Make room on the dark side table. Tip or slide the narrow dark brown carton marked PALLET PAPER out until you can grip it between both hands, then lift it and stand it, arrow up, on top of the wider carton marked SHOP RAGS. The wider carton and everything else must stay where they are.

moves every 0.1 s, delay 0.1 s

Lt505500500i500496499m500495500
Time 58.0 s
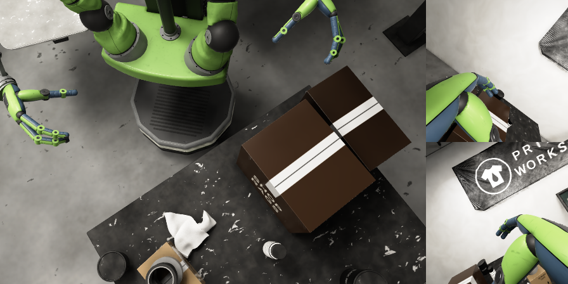C576 R412698321593535492504467406118t515472641i523610644m506610644e361681443 L556689358463548421408492538118t515527641i523390644m506390644e515703490

Lt517495502i501490497m500490500
Lt517497500m500490500
Lt516497499
Lt517487501
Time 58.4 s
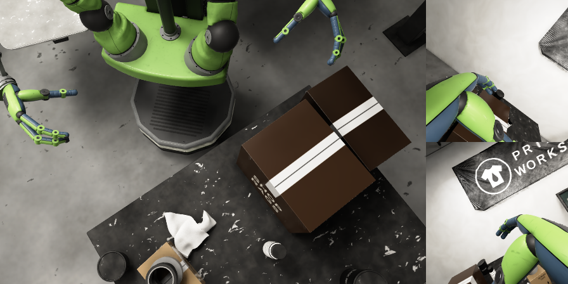C576 R412698321593535492504468406118t515472641i523610644m506610644e361681443 L556689357463548421408492538118t533525641i524380641m506379644e515703490

Lt518467506m500499500
Lt517463505
Lt515463501
Lt512465496
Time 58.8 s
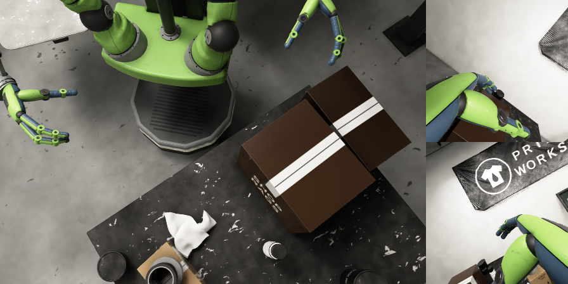C576 R412698321593535492504468406118t515472641i523610644m506610644e361681443 L556689357463548421408492538093t554488646i524380641m506379644e515703490

Lt510467494
Lt509471492
Lt507474491
Lt505474489
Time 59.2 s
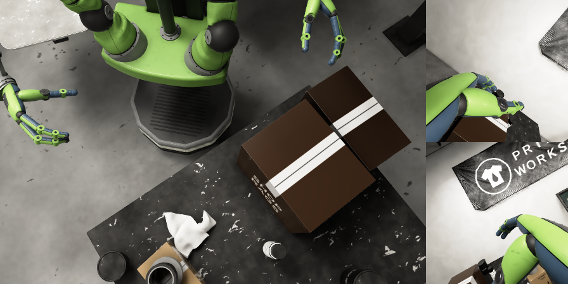C576 R412698321593535492504468406118t515472641i523610644m506610644e361681443 L556689357463548421408492538055t567450638i524380641m506379644e515703490

Lt502474488
Lt500475488
Rt508505502i500504499m500501500 Lt499478488
Rt539529504i501518494m500510500 Lt497479488
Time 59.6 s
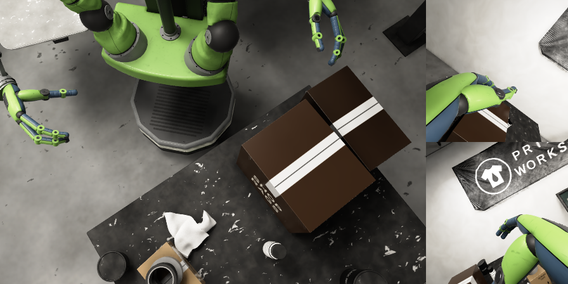C576 R412698321593535492504468406118t517473641i523611644m506611644e361681443 L556689357463548421408492538025t569419623i524380641m506379644e515703490

Rt569568490i502530487m499534495 Lt494479486
Rt565603465i503544473m498543490 Lt493482487
Rt520615445m498548478 Lt496488490
Rt481587452i502519484m499527483 Lt500493493
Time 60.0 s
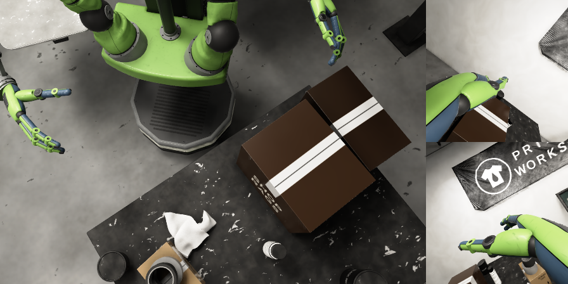C576 R412698321593535492504468406067t595574612i526655620m505656634e361681443 L556689358463548420408492538002t563397608i524380641m506379644e515703490

Ri501507492m500515488 Lt502497495
Rt482516492m500507493 Lt503498496
Rt491506498 Lt503498496
R500502500 L500502500t504498496
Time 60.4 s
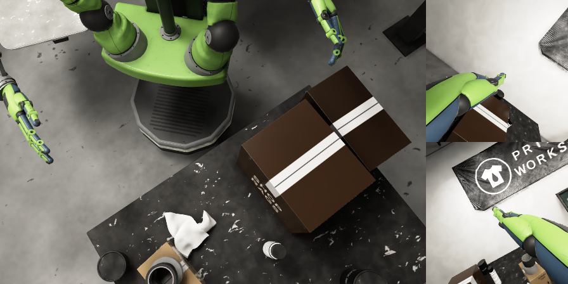C576 R412698321593535492504468406032t567620585i527662613m504673620e361681443 L556689357463548420408492538000t566393602i524380641m506379644e515703490

R500509500e500509500 L500509500t503498496e500509500
R500518500e500518500 L500518500t503498496e500518500
R500527500e500526500 L500527500t503498496e500526501
R500531500e500527500 L500531500t503498496e499528502
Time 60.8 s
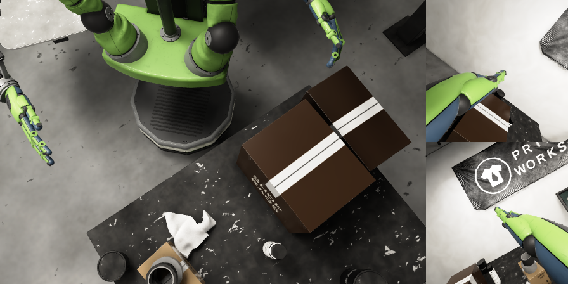C576 R412703321593535492504468406031t563622585i527662612m504674619e361686443 L556695357463548420408492538000t571390597i524380641m506379644e515708490

R500530500e500526500 L500531500t502498495e499527501
R500527500e500526500 L500528501t502498495e500526501
R500525500e500525500 L501525501t502498495e500525500
R501523500e500525500 L501522500t502498495e501525499
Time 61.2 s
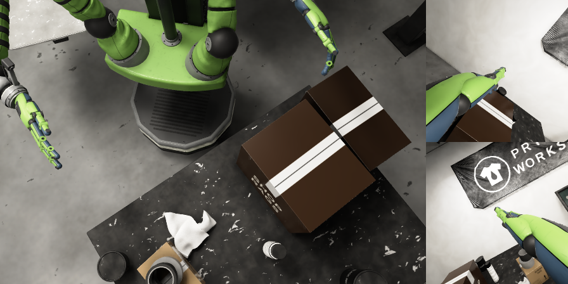C576 R412712321593535492504468406031t563622585i527662612m504674619e361693443 L556704357463548421408492538000t573388591i524380641m506379644e514715491

R501518500e500525501 L501517500t501497495e501522497
L500509500t501497495
hold
hold
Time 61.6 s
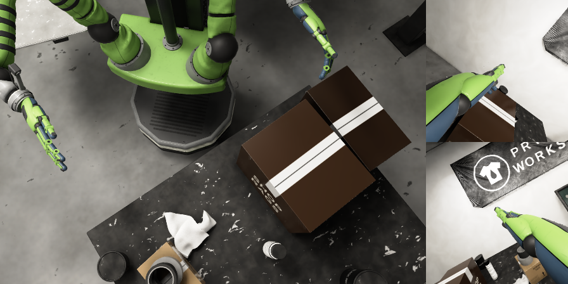C576 R412718321593535492504468406031t563622585i527662612m504674619e361702443 L556709358463548420408492538000t575384585i524380641m506379644e515723490

hold
hold
R509496496500501499500 L504504498501501499500
R520490491500501497500 L508508495502502497500
R536483484500502495500 L515514491504503495500
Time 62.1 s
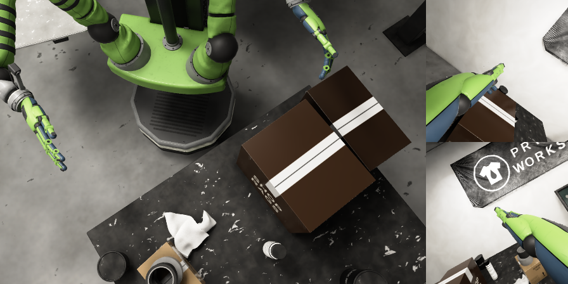C576 R413717320593535492504467406031t563622585i527662612m504674619e361701442 L556710357463549421408492538000t575384584i524380641m506379644e516722490

R546478479500502494500 L520518488505503493500
R554476477500503493500 L522521487506503492500
R556475478500503492500 L523521487505504491500
R558476480501504491500 L523521487505504491500
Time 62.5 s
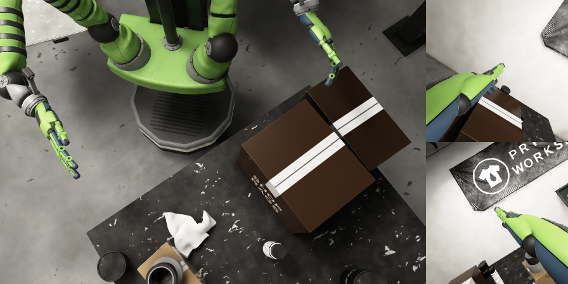C576 R429710313595528489499467405031t563622585i527662612m504674619e363701435 L563716353465556425409498541000t575384584i524380641m506379644e521720486

R559477483502504491500 L523521488505504492500
R561478487503503491500 L523521487506504492500
R561480490505503492500 L523521488506504492500
R562482494506502492500 L524520487506504491500
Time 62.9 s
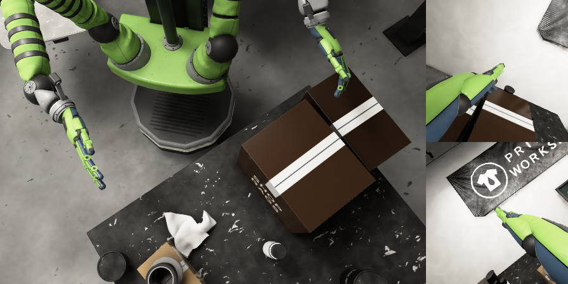C576 R450701306597518487492470405031t563622585i527662612m504674619e367701426 L571724349467564431412504546000t575384584i524380641m506379644e528718482

R564484498507502492500 L523520488505503491500
R564486502508502492500 L524520488505503492500
R565489506509502493500 L523520488505503492500
R564492510511501494500 L524519488506504492500
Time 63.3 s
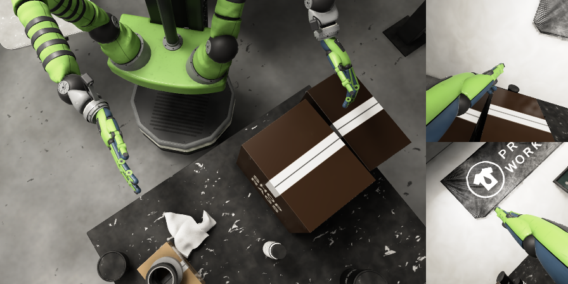C576 R472695305598510486488480403031t563622585i527662612m504674619e374701419 L580732345471572437414510551000t575384584i524380641m506379644e534716477

R565495514512500495500 L524519488506504491500
R563498517512500496500e520504479 L524519489506504491500
R562500520512500497500e516507475 L523519489505504491500
R559503524513500497500 L523519488505504492500
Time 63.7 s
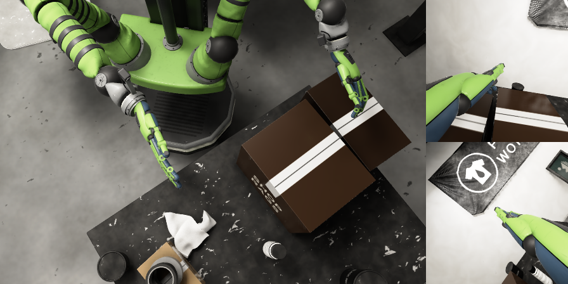C576 R495694309599506487487494401031t563622585i527662612m504674619e381703411 L589739340476579444418515556000t575384584i524380641m506379644e540714471

R557504527514499498500 L524518488505504492500
R557508532514498499500 L524518488506503492500
R555510534515497500500 L524518489506503491500e517497482
R553513537515497501500 L524517489505504491500e517497482
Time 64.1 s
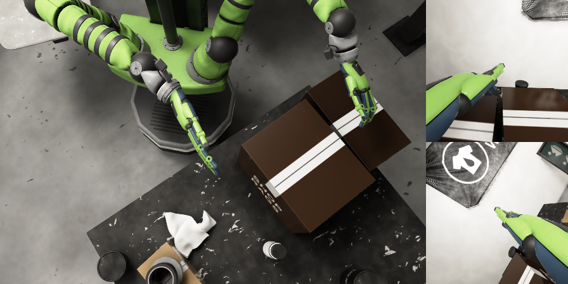C576 R516696318599506489488511401031t563622585i527662612m504674619e388704404 L598747336481585450423519561000t575384584i524380641m506379644e546712464

R550514539515497502500 L524517489505504491500e517498482
R548516542514497504500 L525517489505504491500
R545517544514496504500 L524517488506503491500
R542518546514496505500 L525517488505504491500
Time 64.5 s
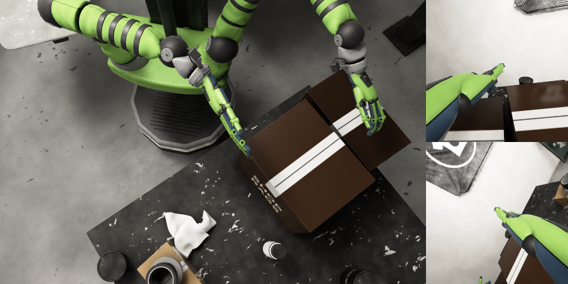C576 R532701329599509493491527404031t563622585i527662612m504674619e395705402 L605752333487589455427522565000t575384584i524380641m506379644e550712459

R540519547514496505500 L524517488505504492500
R537520549513495506500 L525516489505504492500
R535520551513495506500 L525516489506503492500
R532521552513494507500 L525516488506503491500
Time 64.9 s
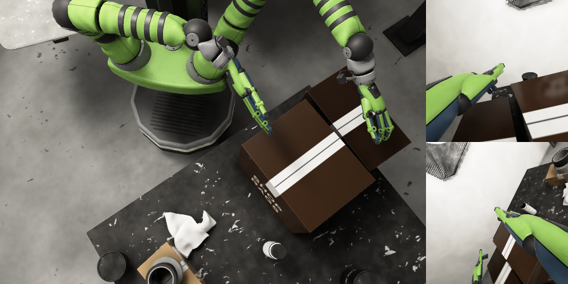C576 R549709347599516501494544411031t563622585i527662612m504674619e407707399 L616760328495593462434525571000t575384584i524380641m506379644e556711449

R530521554513494507500 L525516488505504491500
R527521555512494508500 L525516488505504491500
R525522556512494509500 L525516489505504491500
R523521558512494509500e528505505 L525515488506504491500
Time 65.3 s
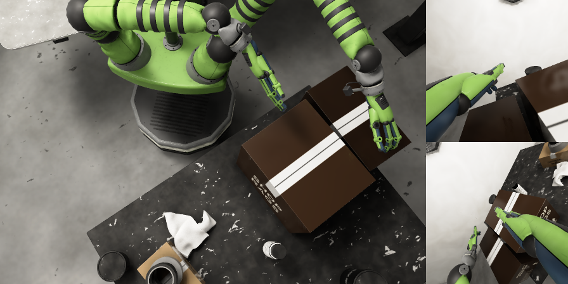C576 R560717366597523511495557418031t563622585i527662612m504674619e416709399 L626766324503595469440527575000t575384584i524380641m506379644e560711441

R520521556512494509500e527505506 L525515488505504491500
R517519551510494508500 L523513489505503492500
R514516543508495507500 L519510492504503493500
R510512533506496505500 L514507494503502495500
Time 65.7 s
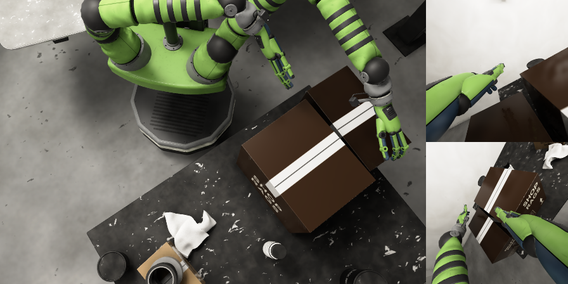C576 R568725385593531521494568427031t563622585i527662612m504674619e424711401 L635772319511596475446527580000t575384584i524380641m506379644e564711432

R507508524505497504500 L510505496502501496500
R504504514
R501502506
hold
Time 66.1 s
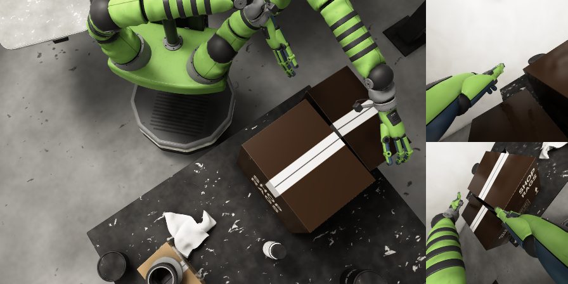C576 R571728393591533526493571430031t563622585i527662612m504674619e428712401 L639774318515596477448527581000t575384584i524380641m506379644e565712429

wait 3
R498499501
R498498502 L498498502
hold
hold
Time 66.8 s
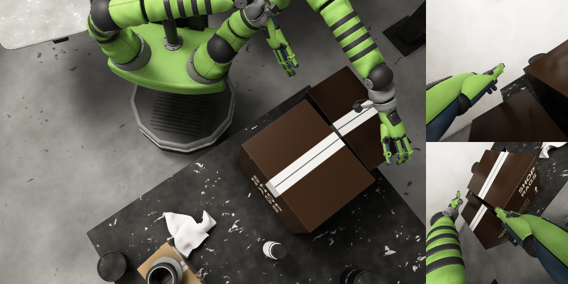C576 R570728393591533526494571430031t563622585i527662612m504674619e428712401 L638773318515596477448528581000t575384584i524380641m506379644e564712430

hold
hold
L499507500
L499517500500501500500
L499528500
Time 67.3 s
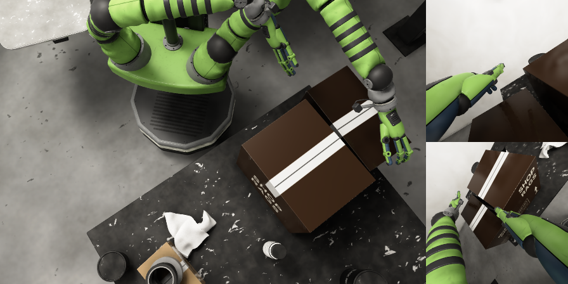C576 R570728393591533526494571430031t563622585i527662612m504674619e428712401 L638776318515596477449528581000t575384584i524380641m506379644e565712429

L499532502
L495530507
L490524513
L486514523
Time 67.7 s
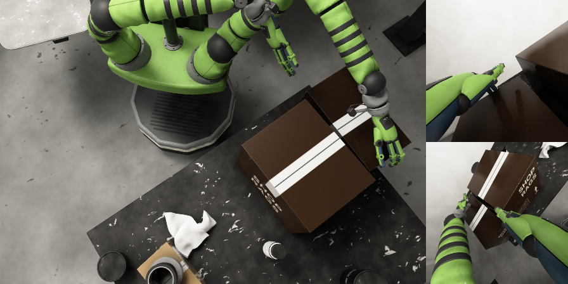C576 R570728393591533526494571430031t563622585i527662612m504674619e428712401 L638785319515596477449528582000t575384584i524380641m506379644e566713429

L483505529
L480501534i499506503
L478500537i498517507
R498499502 L478500539m499506502
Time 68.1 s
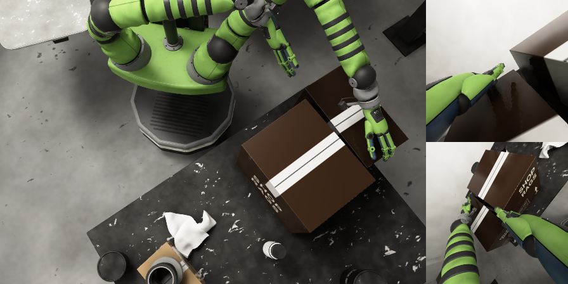C576 R570728393591534526494571430031t563622585i527662612m504674619e427712401 L632788328515596477449528581000t575384584i524369636m506376643e561710438

L479500539m499508502
L479501539m499509502
L479501539m499508502
R499499502 L478501539m500507502
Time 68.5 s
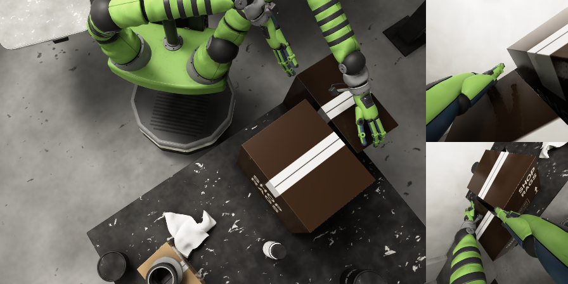C576 R570728393591534526494571430031t563622585i527662612m504674619e427712401 L626787340515596476449528581000t575384584i524372638m505380644e555710449

L478501539m501506501
L478502539m502504501e482509539
L479502538i499514505m502502500
L480502535i499515505m502500499
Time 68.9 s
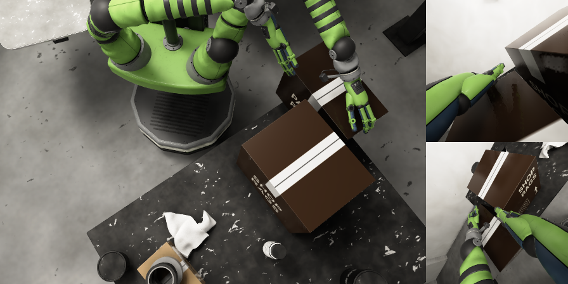C576 R570728393591533526494571430031t563622585i527662612m504674619e427712401 L620787352515596476449528581000t575384584i524373638m506380644e548712462

L483502531m501498499
L485502525m500497499
L489501519i499514506m499497500
L493502512i499514505m499499500
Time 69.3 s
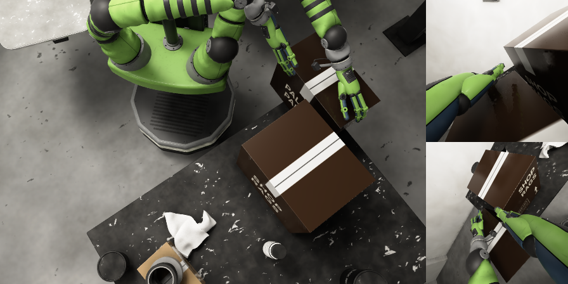C576 R570728393591533526494571430031t563622585i527662612m504674619e428712401 L615787360515596476449528581000t575384584i524375638m507378643e543714470

L495502508
hold
Lm499501500
hold
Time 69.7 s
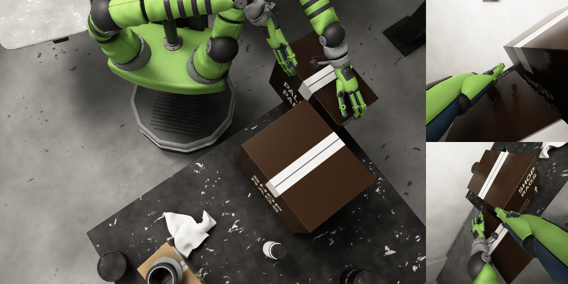C576 R570728393591533526494571430031t563622585i527662612m504674619e428712401 L615787361515596476449528581000t575384584i524375639m506378643e542715471

Li499509504
Lt499499500i500503502m500497500
Lt495497500i501492496m500488498
Lt492496500i502476486m499465489
Lt492496501i503470478m499459482
Lt492496501m499468483
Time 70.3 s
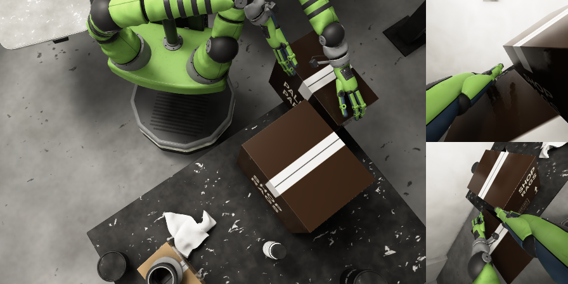C576 R570728393591533526494571430031t563622585i527662612m504674619e428712401 L614788362515596477449528581010t570381584i525357630m505354638e542715472

Li501487487m499484488
Lm499492493
Li500497497m500494494
L499497500
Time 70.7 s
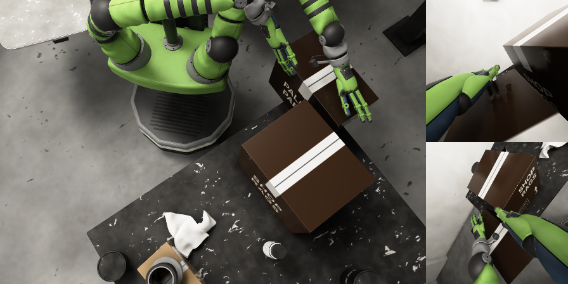C576 R570728393591533526494571430031t563622585i527662612m504674619e428712401 L614788362515596477449528581029t563378585i527339613m504329622e542715472

R499503500 L498489502500499502500
R500508500 L497480505499497504500
R502515500 L494476510499494510500
R503520500 L492478515499491514500
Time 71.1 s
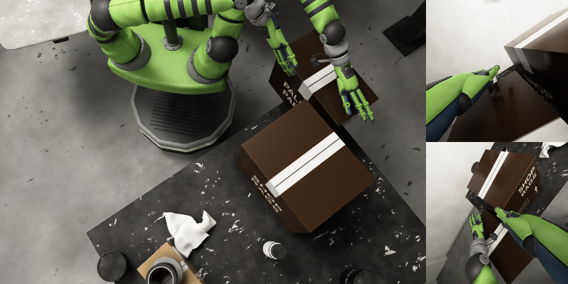C576 R571729393591533526494571430031t563622585i527662612m504674619e428712401 L614785362513596477448527581031t563378585i527338612m505326619e542716473

R504523500 L491482518498489518500
R504524500 L491486519498488519500
R503524499 L491487519498488519500
R503524499 L492487519499489519500
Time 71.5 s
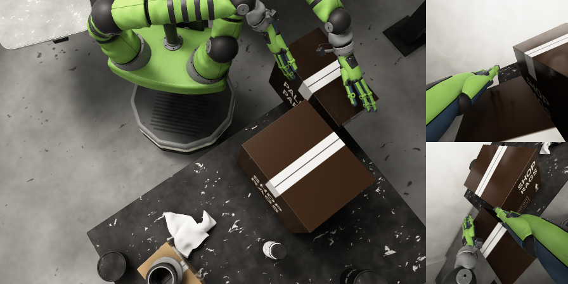C576 R572738393591533526494571430031t563622585i527662612m504674619e428713399 L610778369495597475432515572031t563378585i527338612m505326619e538717477

R504524499 L494486518499489519500
R504524500 L495486518498489519500
R504524500 L497486518498488519500
R503524499e505502500 L498485518498488519500
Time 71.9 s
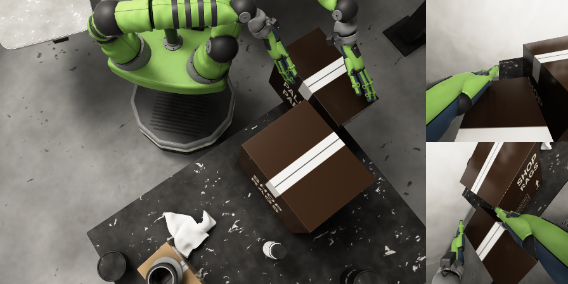C576 R574746393591533526494571430031t563622585i527662612m504674619e430714398 L608774375477593472422499562031t563378585i527338612m505326619e536717478

R504524499e506502501 L499485518499488519500
R504524500 L499485517499489519500
R504524500 L501485517499489518500
R504523500 L502484517498489518500e504499497
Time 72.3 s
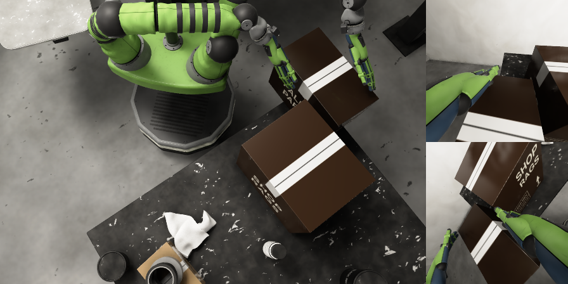C576 R576755393591533526494571430031t563622585i527662612m504674619e432715398 L607768381461585466416481550031t563378585i527338612m505326619e536716477

R504524499 L504484518498488518500e505499496
R504524499 L505484518498488519500e507499495
R504524499 L506484518499489519500
R503524499 L507484518499489519500
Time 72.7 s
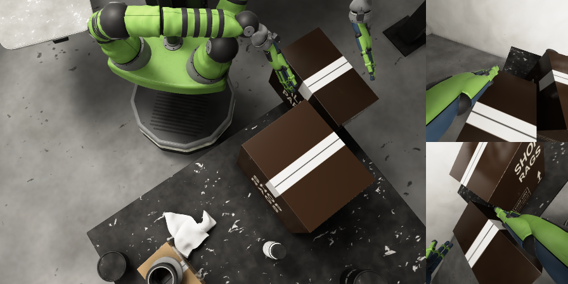C576 R578764392591533526494571430031t563622585i527662612m504674619e434717397 L608763387448574458416463539031t563378585i527338612m505326619e537716475

R504523500 L508485518499489519500
R504524500 L510487519498488519500
R504524500 L510489519498488519500
R504524500 L511492519498489518500
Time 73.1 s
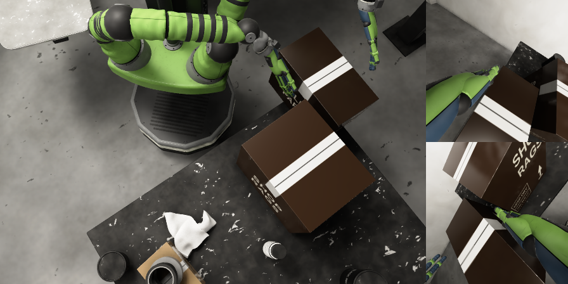C576 R580772392591533526494571430031t563622585i527662612m504674619e437719397 L611757393439561449422444528031t563378585i527338612m505326619e540715472

R504523499 L511497519499489518500
R504524499 L511504520499489518500
R504524499 L508520518499489518500
R504524499 L504535515498491516500
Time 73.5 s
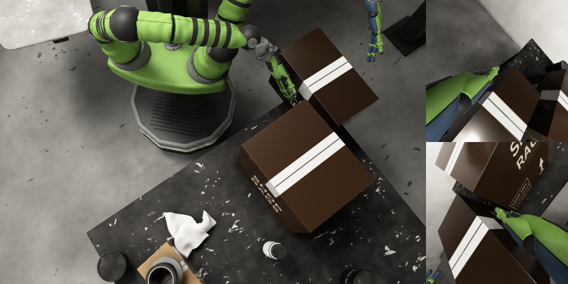C576 R581781392591533526494571430031t563622585i527662612m504674619e440721397 L615756399434546440433428519031t563378585i527338612m505326619e544715471

R504523500 L497550509499494510500e508511512
R504524499 L492558503
R505523498 L488562499500499501500
R506522496e514508504 L487561497
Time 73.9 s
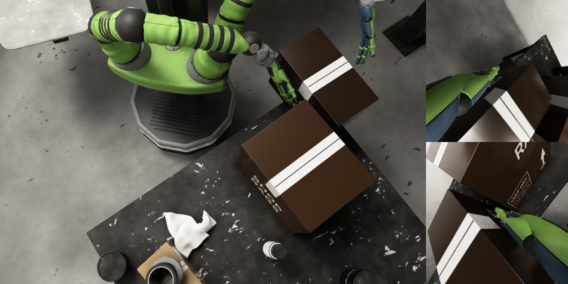C576 R583789392591533526494571430031t563622585i527662612m504674619e444723397 L615773401434537435441421515031t563378585i527338612m505326619e546719475

R508518495 L485553495
R509514495 L484544493
R508508495 L485531492
R506504496 L487521493
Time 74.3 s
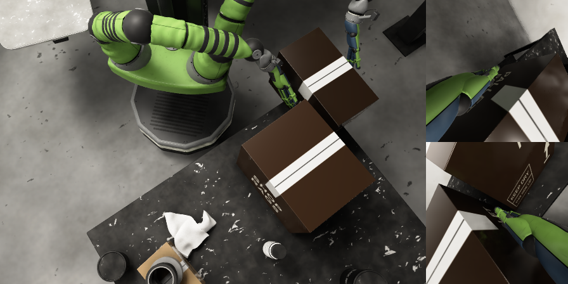C576 R586795390591533526494571430031t563622585i527662612m504674619e448725398 L610789400433536435441420516031t563378585i527338612m505326619e547721478

R503501497 L492510495
L495504498
hold
hold
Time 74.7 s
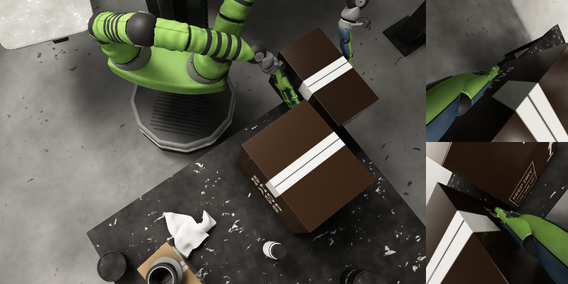C576 R588796389591534526494571430031t563622585i527662612m504674619e449727397 L607795398434536435441421515031t563378585i527338612m505326619e547722478

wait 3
R499500499 L499499499
hold
hold
R503500502 L492500494
R508501505 L485501490
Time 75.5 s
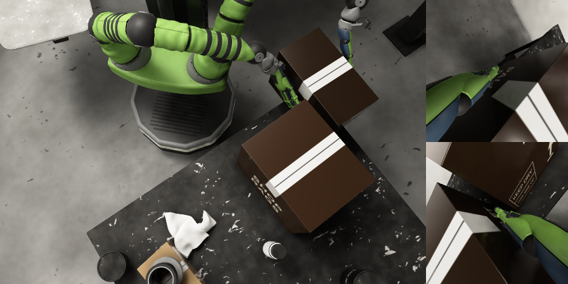C576 R588797389591534526494571430031t563622585i527662612m504674619e449727397 L607795398434537435441421515031t563378585i527338612m505326619e547721478

R515501511 L477502485501499499500
R519501514499501501500 L476502484
R517499515 L479501485
R514498516500499500500 L484501488
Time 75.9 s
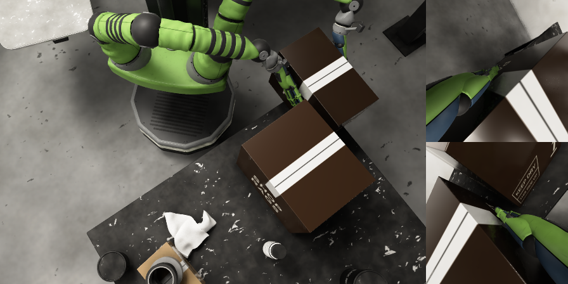C576 R593797392590535525492571430033t563622585i527665609m504677615e455730399 L601796393435538434440421514033t563378585i527336610m505323615e542718477

R512495515501497498500t502499500m500496505 L486500490499502501500m500504505
R513492518500496496500t502499500i500496505m500495506 L485498489i500504505m499505506
R513487518 L486494490497504501500i500505506m500506507
R513482518498495495500i500495507m500493508 L486491490496505501500m500507508e501505508
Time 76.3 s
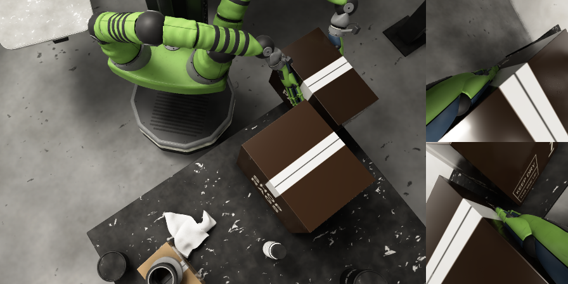C576 R594797392591535522490570430034t561623584i527666608m504678613e455729401 L600796392438539433438422511034t562377584i527334608m504322614e540718477

R512481517t504498501i501494508 L486491490i501506507m500508509e501505508
Li502507509m502509510
R511488517t506497501m502491511 L485496490499505499500t505502501i502508510
Rt507497501i502492509m503490512 Lt506503501i502509510
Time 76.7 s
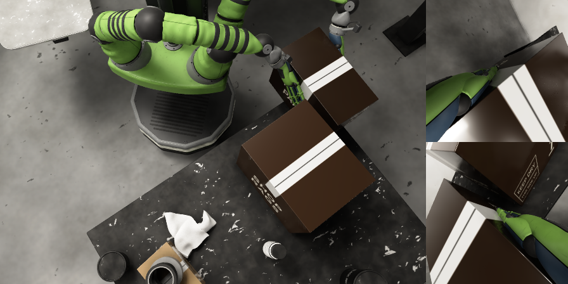C576 R594795392592533521491571430034t558624585i526667606m502679612e455728402 L600794392437537431439421513034t559376584i526333607m503321612e540719478

Rt508496501i502492510m503489513 Lt506503501i502511512
R512490518t510496500i503491510m503488514 Li503511512m503510512
R514490520t510496500i503490511m503487514 L483499489i503511512m503510513
R516489523498492498500t511496500m504486515 L481499487498506500500t506503500i503512513m503511513
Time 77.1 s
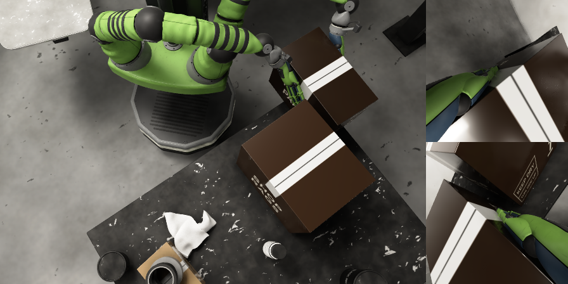C576 R594795392592533520490571430034t558623585i526667607m503679612e455728402 L600794392438538432439422512034t561377585i526334608m503322613e540718478

R516487524t510496500i502488513m503485516 L481496487t506502500m503514516
R516484525t509496500i502487514m503486515 L481493488i501513514
R517479526i502486514m503486516 L482488489i501514514m501515517
R517475527i502485515m503485516 L483484491i501514515m502516518
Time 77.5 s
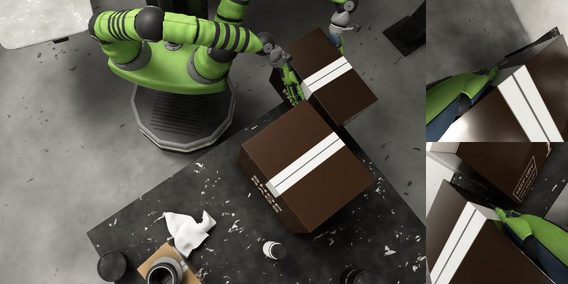C576 R594794392592534519489571431035t563622585i527666608m504678613e455728403 L600793392438538431439421512035t563378585i528334608m504322613e539718478

R517474527m503484517 L483483490i501515515
R517476527t506497501m503483518 L483485490m503516517
R517480525i501486515m503483518 L483489489t503502501i501515516m503517518
Rm503482519 Li501515516m503517518
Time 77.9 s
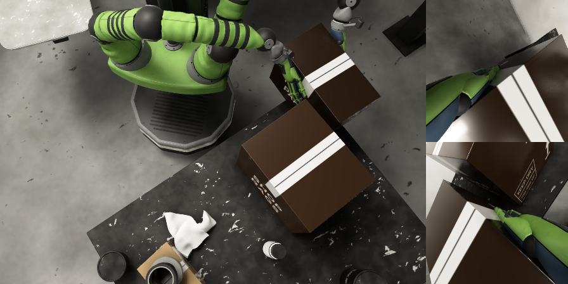C576 R595789393592534519488571431035t565621585i528665608m504678613e454727403 L601789393438538431439422511034t564378585i527335609m504322614e537717478

Ri501485515m504481520 Li501516516m503518518
Ri501484516m504480520 Li501517517
Rt504498500i501484517m504479521 Li501518517m503519518
Rm504477522 Lt503501500i501518517m503521520
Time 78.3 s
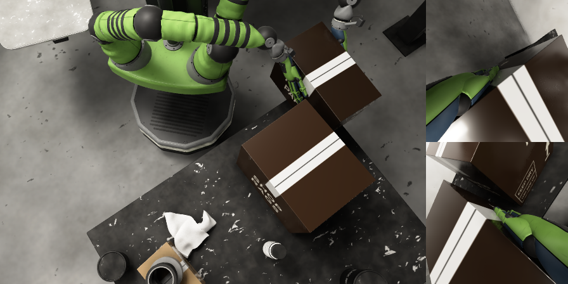C576 R595789393592534519488571431035t565621585i527665609m504678614e454727403 L601788393439539431439422511034t563378585i527336610m504323615e537717478

R516486524t503498500i501483517m504477522e510505501 L481494487497508500500m503523521e505501504
R516481524i501481518m504476523e510499501 L481489487t502501500i501518518e505496505
R516473524t503499500i501481518m504476523e509492500 L481482487t502501500i501519518m504523521e506489505
R516466524i501481518m504475524e509487499 L481475486m504524521e505482504
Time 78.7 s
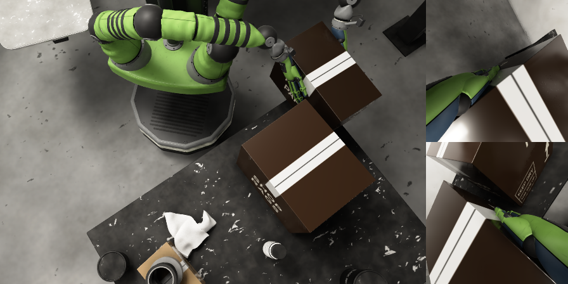C576 R595787393592535518487570430034t564621585i527664610m504677615e454724403 L601787394439539432438422511033t564378585i527336611m503324616e536715478

R516460524t503498500i501481518m505474524e508484498 L481469486t502501500m504524521e504479503
R516458523t501499501i502480519m505474524e508483498 L481466487i502519518m504524522e504478503
R516458523t501499501m505474524e508483498 L481466487t501501500i502520518m505524522e504478503
R517462523i501480519m505473524e509484499 L481470487e506479504
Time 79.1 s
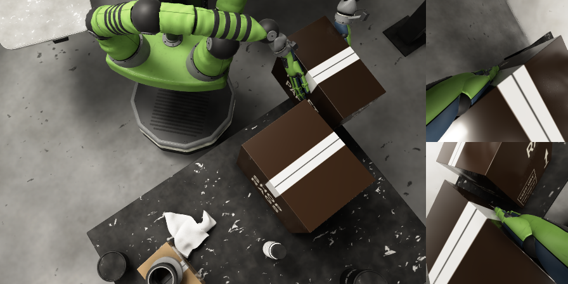C576 R595777393592536518487570430033t564621585i527664611m503676616e454715403 L601777394439540432437423511032t563378585i527337611m504325616e536706478

R517464524t501499500i502480519e509484499 L481472486e507479504
R517464523i502479519e509484498 L481472486t501500501i501520519m504525523e507479504
R516463524t501500500m505473524e509483498 L481471487e507479504
R516462524t501500500m505472524e509483498 L480470487t501500501i500521519m504526524e507479504
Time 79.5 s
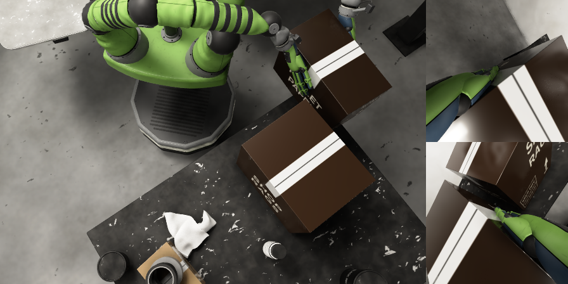C576 R595770393592536518486570430032t563622585i527663611m504675617e454709403 L601769394439540432437423510032t562378585i528337611m504324616e536699478

R516462524e509483498 L480471487t501501500i501521519m504527524e507479504
R517462524e509483498 L481471486t501501500e507479504
R517463523i502479519m505471524e509483498 L481472486t498499500i502521519e508480504
R517464524e509484498 L481473486t494497500m504527524e509480504
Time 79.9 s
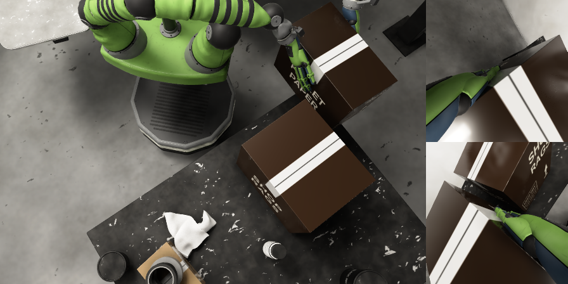C576 R595759393591536518486570430032t563622585i526663611m504675617e454697403 L601759394439541432437423510033t565379585i526337612m504325617e535687477

R517464524i502478519e509484498 L481473486t496498500i503522519e508480505
R516463524i503478519m505471524e509483498 L481473486t502501500m504528524e508480505
R516462524m505470525e508483498 L480472486e508480505
R516464524e509483498 L480473486m504528524e509481505
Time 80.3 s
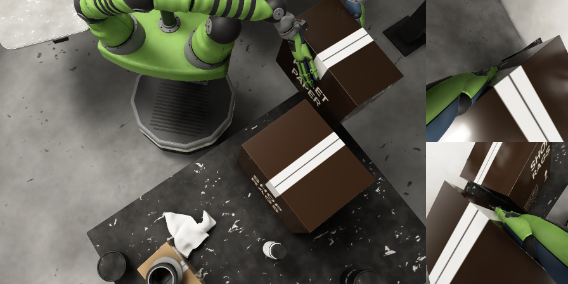C576 R595751393591537518486569429031t563622585i526662612m504674618e454688403 L601750394439541432437423510030t561377585i526338612m504325618e535678477

R517468524e510484498 L480477487t504502500e510482505
R517475524t500500501e510491498 L481484487m504528524e511488505
Re510499498
Rm506470525 Lt502501500
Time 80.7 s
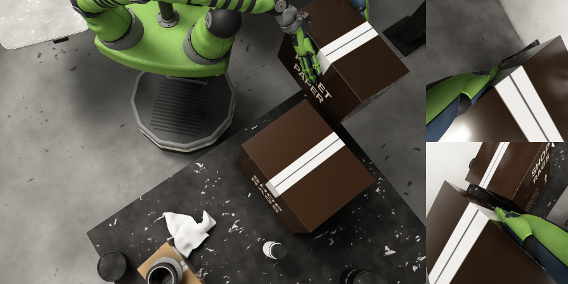C576 R595744393591537518486569429032t564622585i526662612m504674618e455682404 L601744394440541432436423510031t563378585i528338612m505326618e536671477

Rt497501500 L480497486m502529524
Rt499500500i504478519
Rt502499500
Rt504498500 Lm502529524
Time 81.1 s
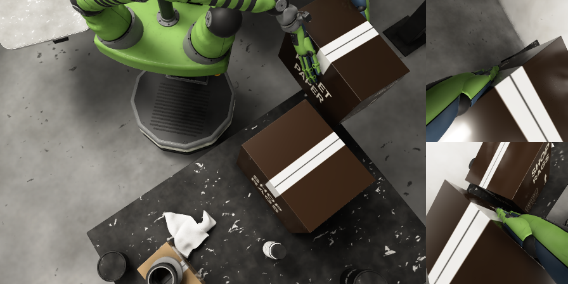C576 R595744393591537518485569430030t559623585i527662612m505674619e455682404 L601744394440541432436424510031t563378585i528338612m505326618e536671477

R517486524 L480495486m501529524
R517482524m504470524 L480490486
R517474524t504499500 L479483486
R517464524i502479518 L479473486t501500501i501520518
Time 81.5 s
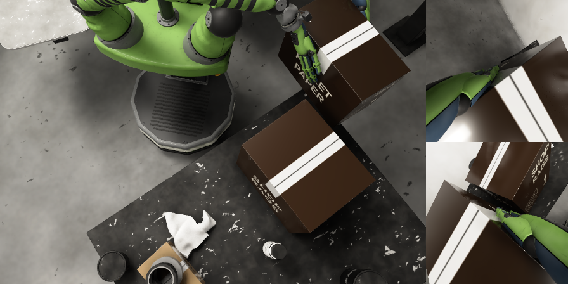C576 R595742393591537518485570430030t561622585i528662613m505674619e454681403 L601742394440541432436424510031t563378585i527338612m505326618e535671477

R516454524t504499500m503470524 L480462486
R516442524 L481450486t501500501
R516434523 L480441485e497499499
R515429519 L479436482e498499498
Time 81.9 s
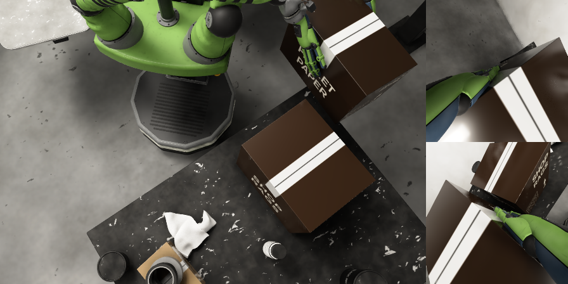C576 R594729393591537518485570430031t565621585i526662612m504674619e452680403 L601728394440542432436424510032t565379585i526338612m503325618e531669476

R511433512t499500500 L476439474t502501500
R506445498500488494500t501499500m505471524 L471451460t501500500
R502460483t500499500i504480518 L465465445495507503500t500500499
R499474470500488493500 L461481434t499499500i503520518
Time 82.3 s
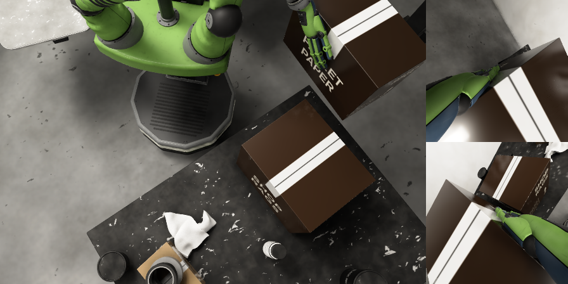C576 R592712387591538519486570430030t562622585i527662613m504673619e448679400 L598711387440542432436424509032t566379585i526338612m503326618e528666472

R497484466500488493500t501500501 L459490428m504530524
R496490466t505498501e493516471 L458496428495507504500t495498501m505530524
R497491468500488494500e494517472 L457496428495506504500t500500501i503521518
R498491468t501499500e496520473 L457496430m504530525
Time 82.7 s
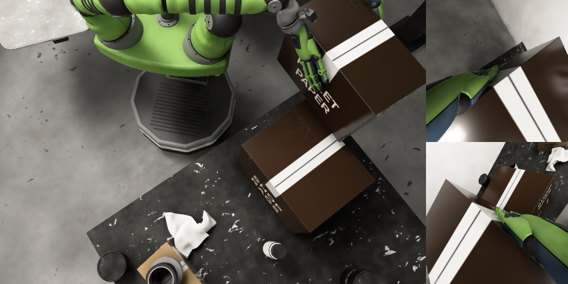C576 R584711367591537520487570430032t564621585i527662612m504674618e442681390 L591710367440542431436423509031t562378585i527337612m504325618e529663466

R498491468499488493500e497523471 L457495430495506503500t499500500m504530525
R499492468499488493500e499526472 L456496429t502501500
R499492469500487493500t501500500e502527473 L456496429495506502500m503530525
R500492469 L456496429t505502500
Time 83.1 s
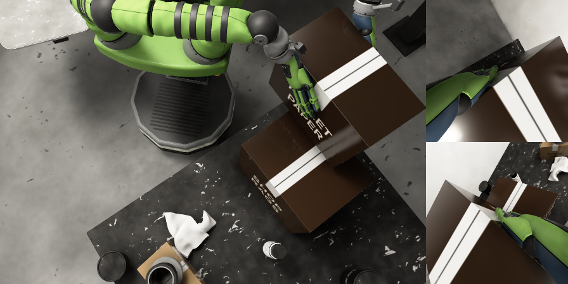C576 R577711346590537521488570429031t561622585i527662612m505674618e437686381 L583710347441542431436423508030t560377585i528338612m505326618e531659458

R500492470 L456495430m502531526
R501492470500488494500t502499501 L456494430494506503500t504501500
R502492472 L456494432t504501500
R504493478500488494500 L458494438i501521519
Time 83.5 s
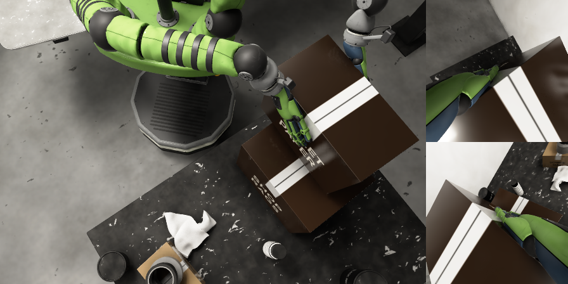C576 R569711326590537522489570430032t564622585i527662612m504674618e436694374 L575711327442541430436423507032t564378585i528338612m505325618e534657448

R507497486t501499500 L461496446
R511501497500488493500t502499500m504470525 L464501456t503501500m502532526
R515505507t501500500 L468505466t501501500
R518507517 L471507476
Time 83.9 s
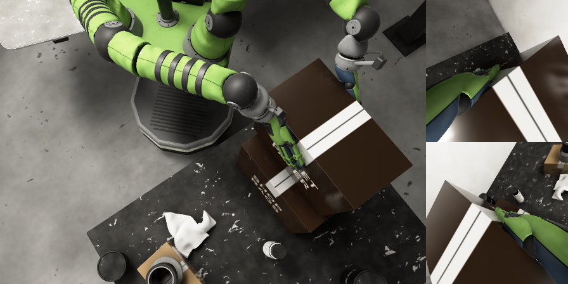C576 R564714314590537523490570429032t563622585i527662612m505674618e437700370 L570713315443541429436423507033t567379584i527337612m504325617e537656440

R521506524 L474506483495507503500t498499500
R522504528500489494500t502499500i504479519 L476504486t494498500
R523503529t501500500 L477503487i502522520m503533527
R523502529501489495500t500499500 L477502488496508503500t501501500
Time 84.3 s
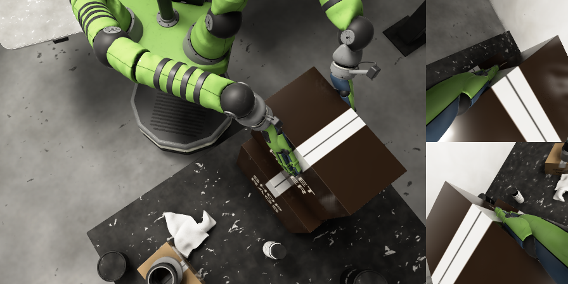C576 R564718312590537524490570429032t564622585i527663612m504674618e435701368 L570717313443541429436423507031t561377585i527337612m504325618e537656439

R522504529502489495500t499500500 L476502488497508503500t503501500
R522505528503489495500t497501500i503478519 L476503489497508504500t503501500
R522507527503490495500t491504501 L477504489497508505500t503501500
Rt495502501m501470525 Lt500500501
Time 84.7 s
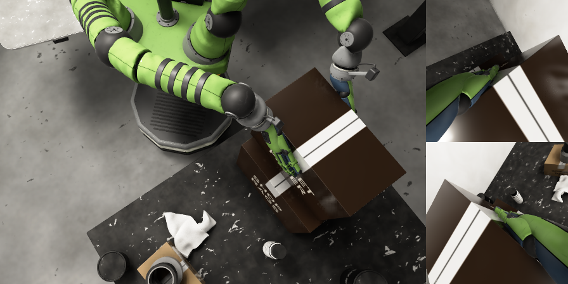C576 R563719312589539524488569429029t562623585i530661613m508673620e437702368 L570719313443543430435424505030t564378584i529339614m506327620e538655437

R523504527t501499500 Li499520517m500530524
Ri499481516m499472523 Li498519516m499529523
Rt504498500i498482516m498473522 Lt499500501
Rt503499500m497474521 Lt500501500i498518515m499528522
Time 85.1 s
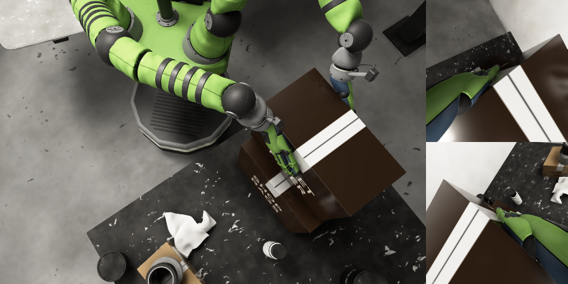C576 R563720312589540523488569428028t561622585i530660615m508672622e437702369 L570719313444544430434425505029t564378585i529340615m506328621e538655437

R521501526t501500500i497483515 L479501490t501501500i498517515m499527521
R514501520t501500500i497484515m497475520 L486500495495506507500t500501500i498516514m499526521
R506500513505490493500t502499500i497484514m497476520 L494499501t499500500i497516514m498525520
R496500504505491493500 L505498509t499500500i497515513
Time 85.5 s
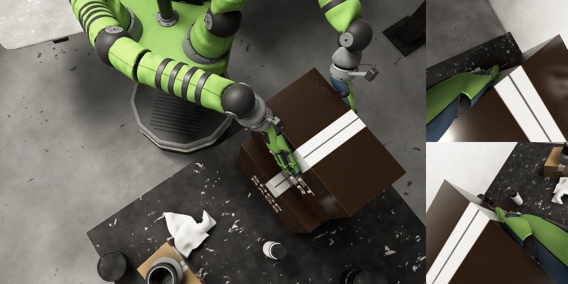C576 R563720312588540524489568428028t563622585i529659616m506670622e436702368 L571719314444544430434425506027t563379585i529342617m506330623e538655437

R484498497i497486512m497478518 L514496518t500499500i497513511m498522518
R470496493505494494500t499500500i497488511m497479516 L518493530495504507500i497510509m498522516
R459492498i497489509m497486510e454494484 L514490542i498502502m497514510
R452490511503497496500t499501500i499500500m498490506e441482489 L502489551i500492494m498502502
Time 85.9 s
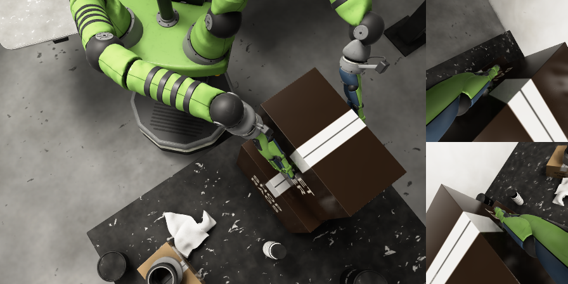C576 R554719309589536529494570429011t563622585i525645628m503651638e426702364 L577718322439539431438422510010t563378585i525354628m504352641e538656441

R450489525i501511491m500510493 L490489555i501486487m500484488
R451490534i501514488m501521483 L481490555i502487487m501477481
R453490538i501511489m502522482 L478489555i501492491m501481483e472511548
R454490538i501508491m501512488 L477490554m501489489e469514546
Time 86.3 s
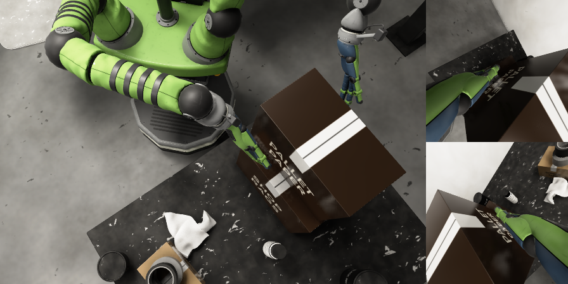C576 R538715319589533530497571430025t563622585i526657618m503669625e403692365 L573715341438537431440421512028t563378585i527339614m504331624e530659457

R456491537m501505494 L478490552e468515543
R460491533 L480492547m500498498e470514535
R467493527 L483492538m500499499e475512527
R476495520 L488494528e481509519
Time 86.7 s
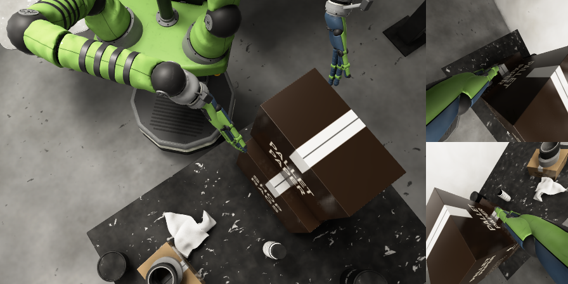C576 R524713331589533530497571430030t563622585i527662612m504674619e387684371 L566712358438537430440421512030t563378585i527338612m504326619e520664471

R484497514 L492496519e487507512
R491498508 Le494503506
hold
L499499501
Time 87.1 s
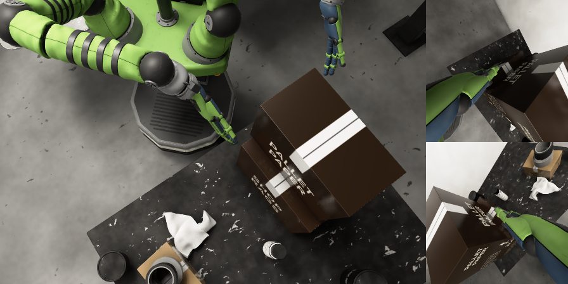C576 R520712335589533531497571430030t563622585i527662612m504674619e383682374 L564711362438537431440421512030t563378585i527338612m504326619e516666474

hold
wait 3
L499499502
R499498502 L499499503
hold
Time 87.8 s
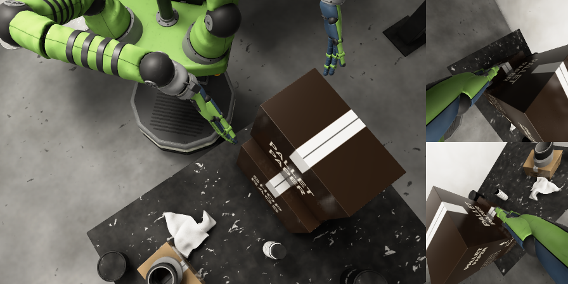C576 R520712335589534531497572430030t563622585i527662612m504674619e383682374 L564711362438537431440421512030t563378585i527338612m504326619e516666474

hold
hold
hold
hold
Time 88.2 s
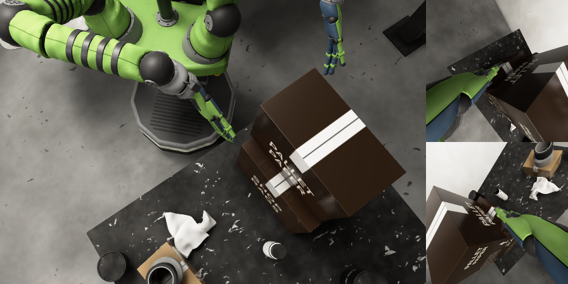C576 R520712335589534531497571430030t563622585i527662612m504674619e383682374 L564711363438537431440421512030t563378585i527338612m504326619e516666475

hold
hold
hold
hold
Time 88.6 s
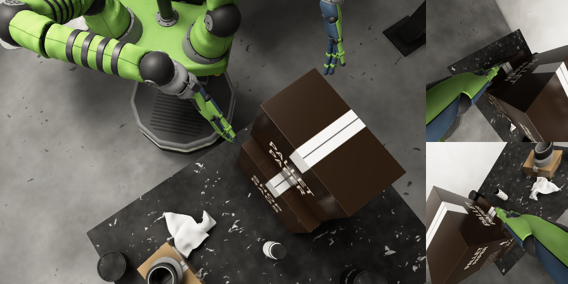C576 R520712335589534531497571430030t563622585i527662612m504674619e383682374 L564711363438537431440421512030t563378585i527338612m504326619e516666475

done
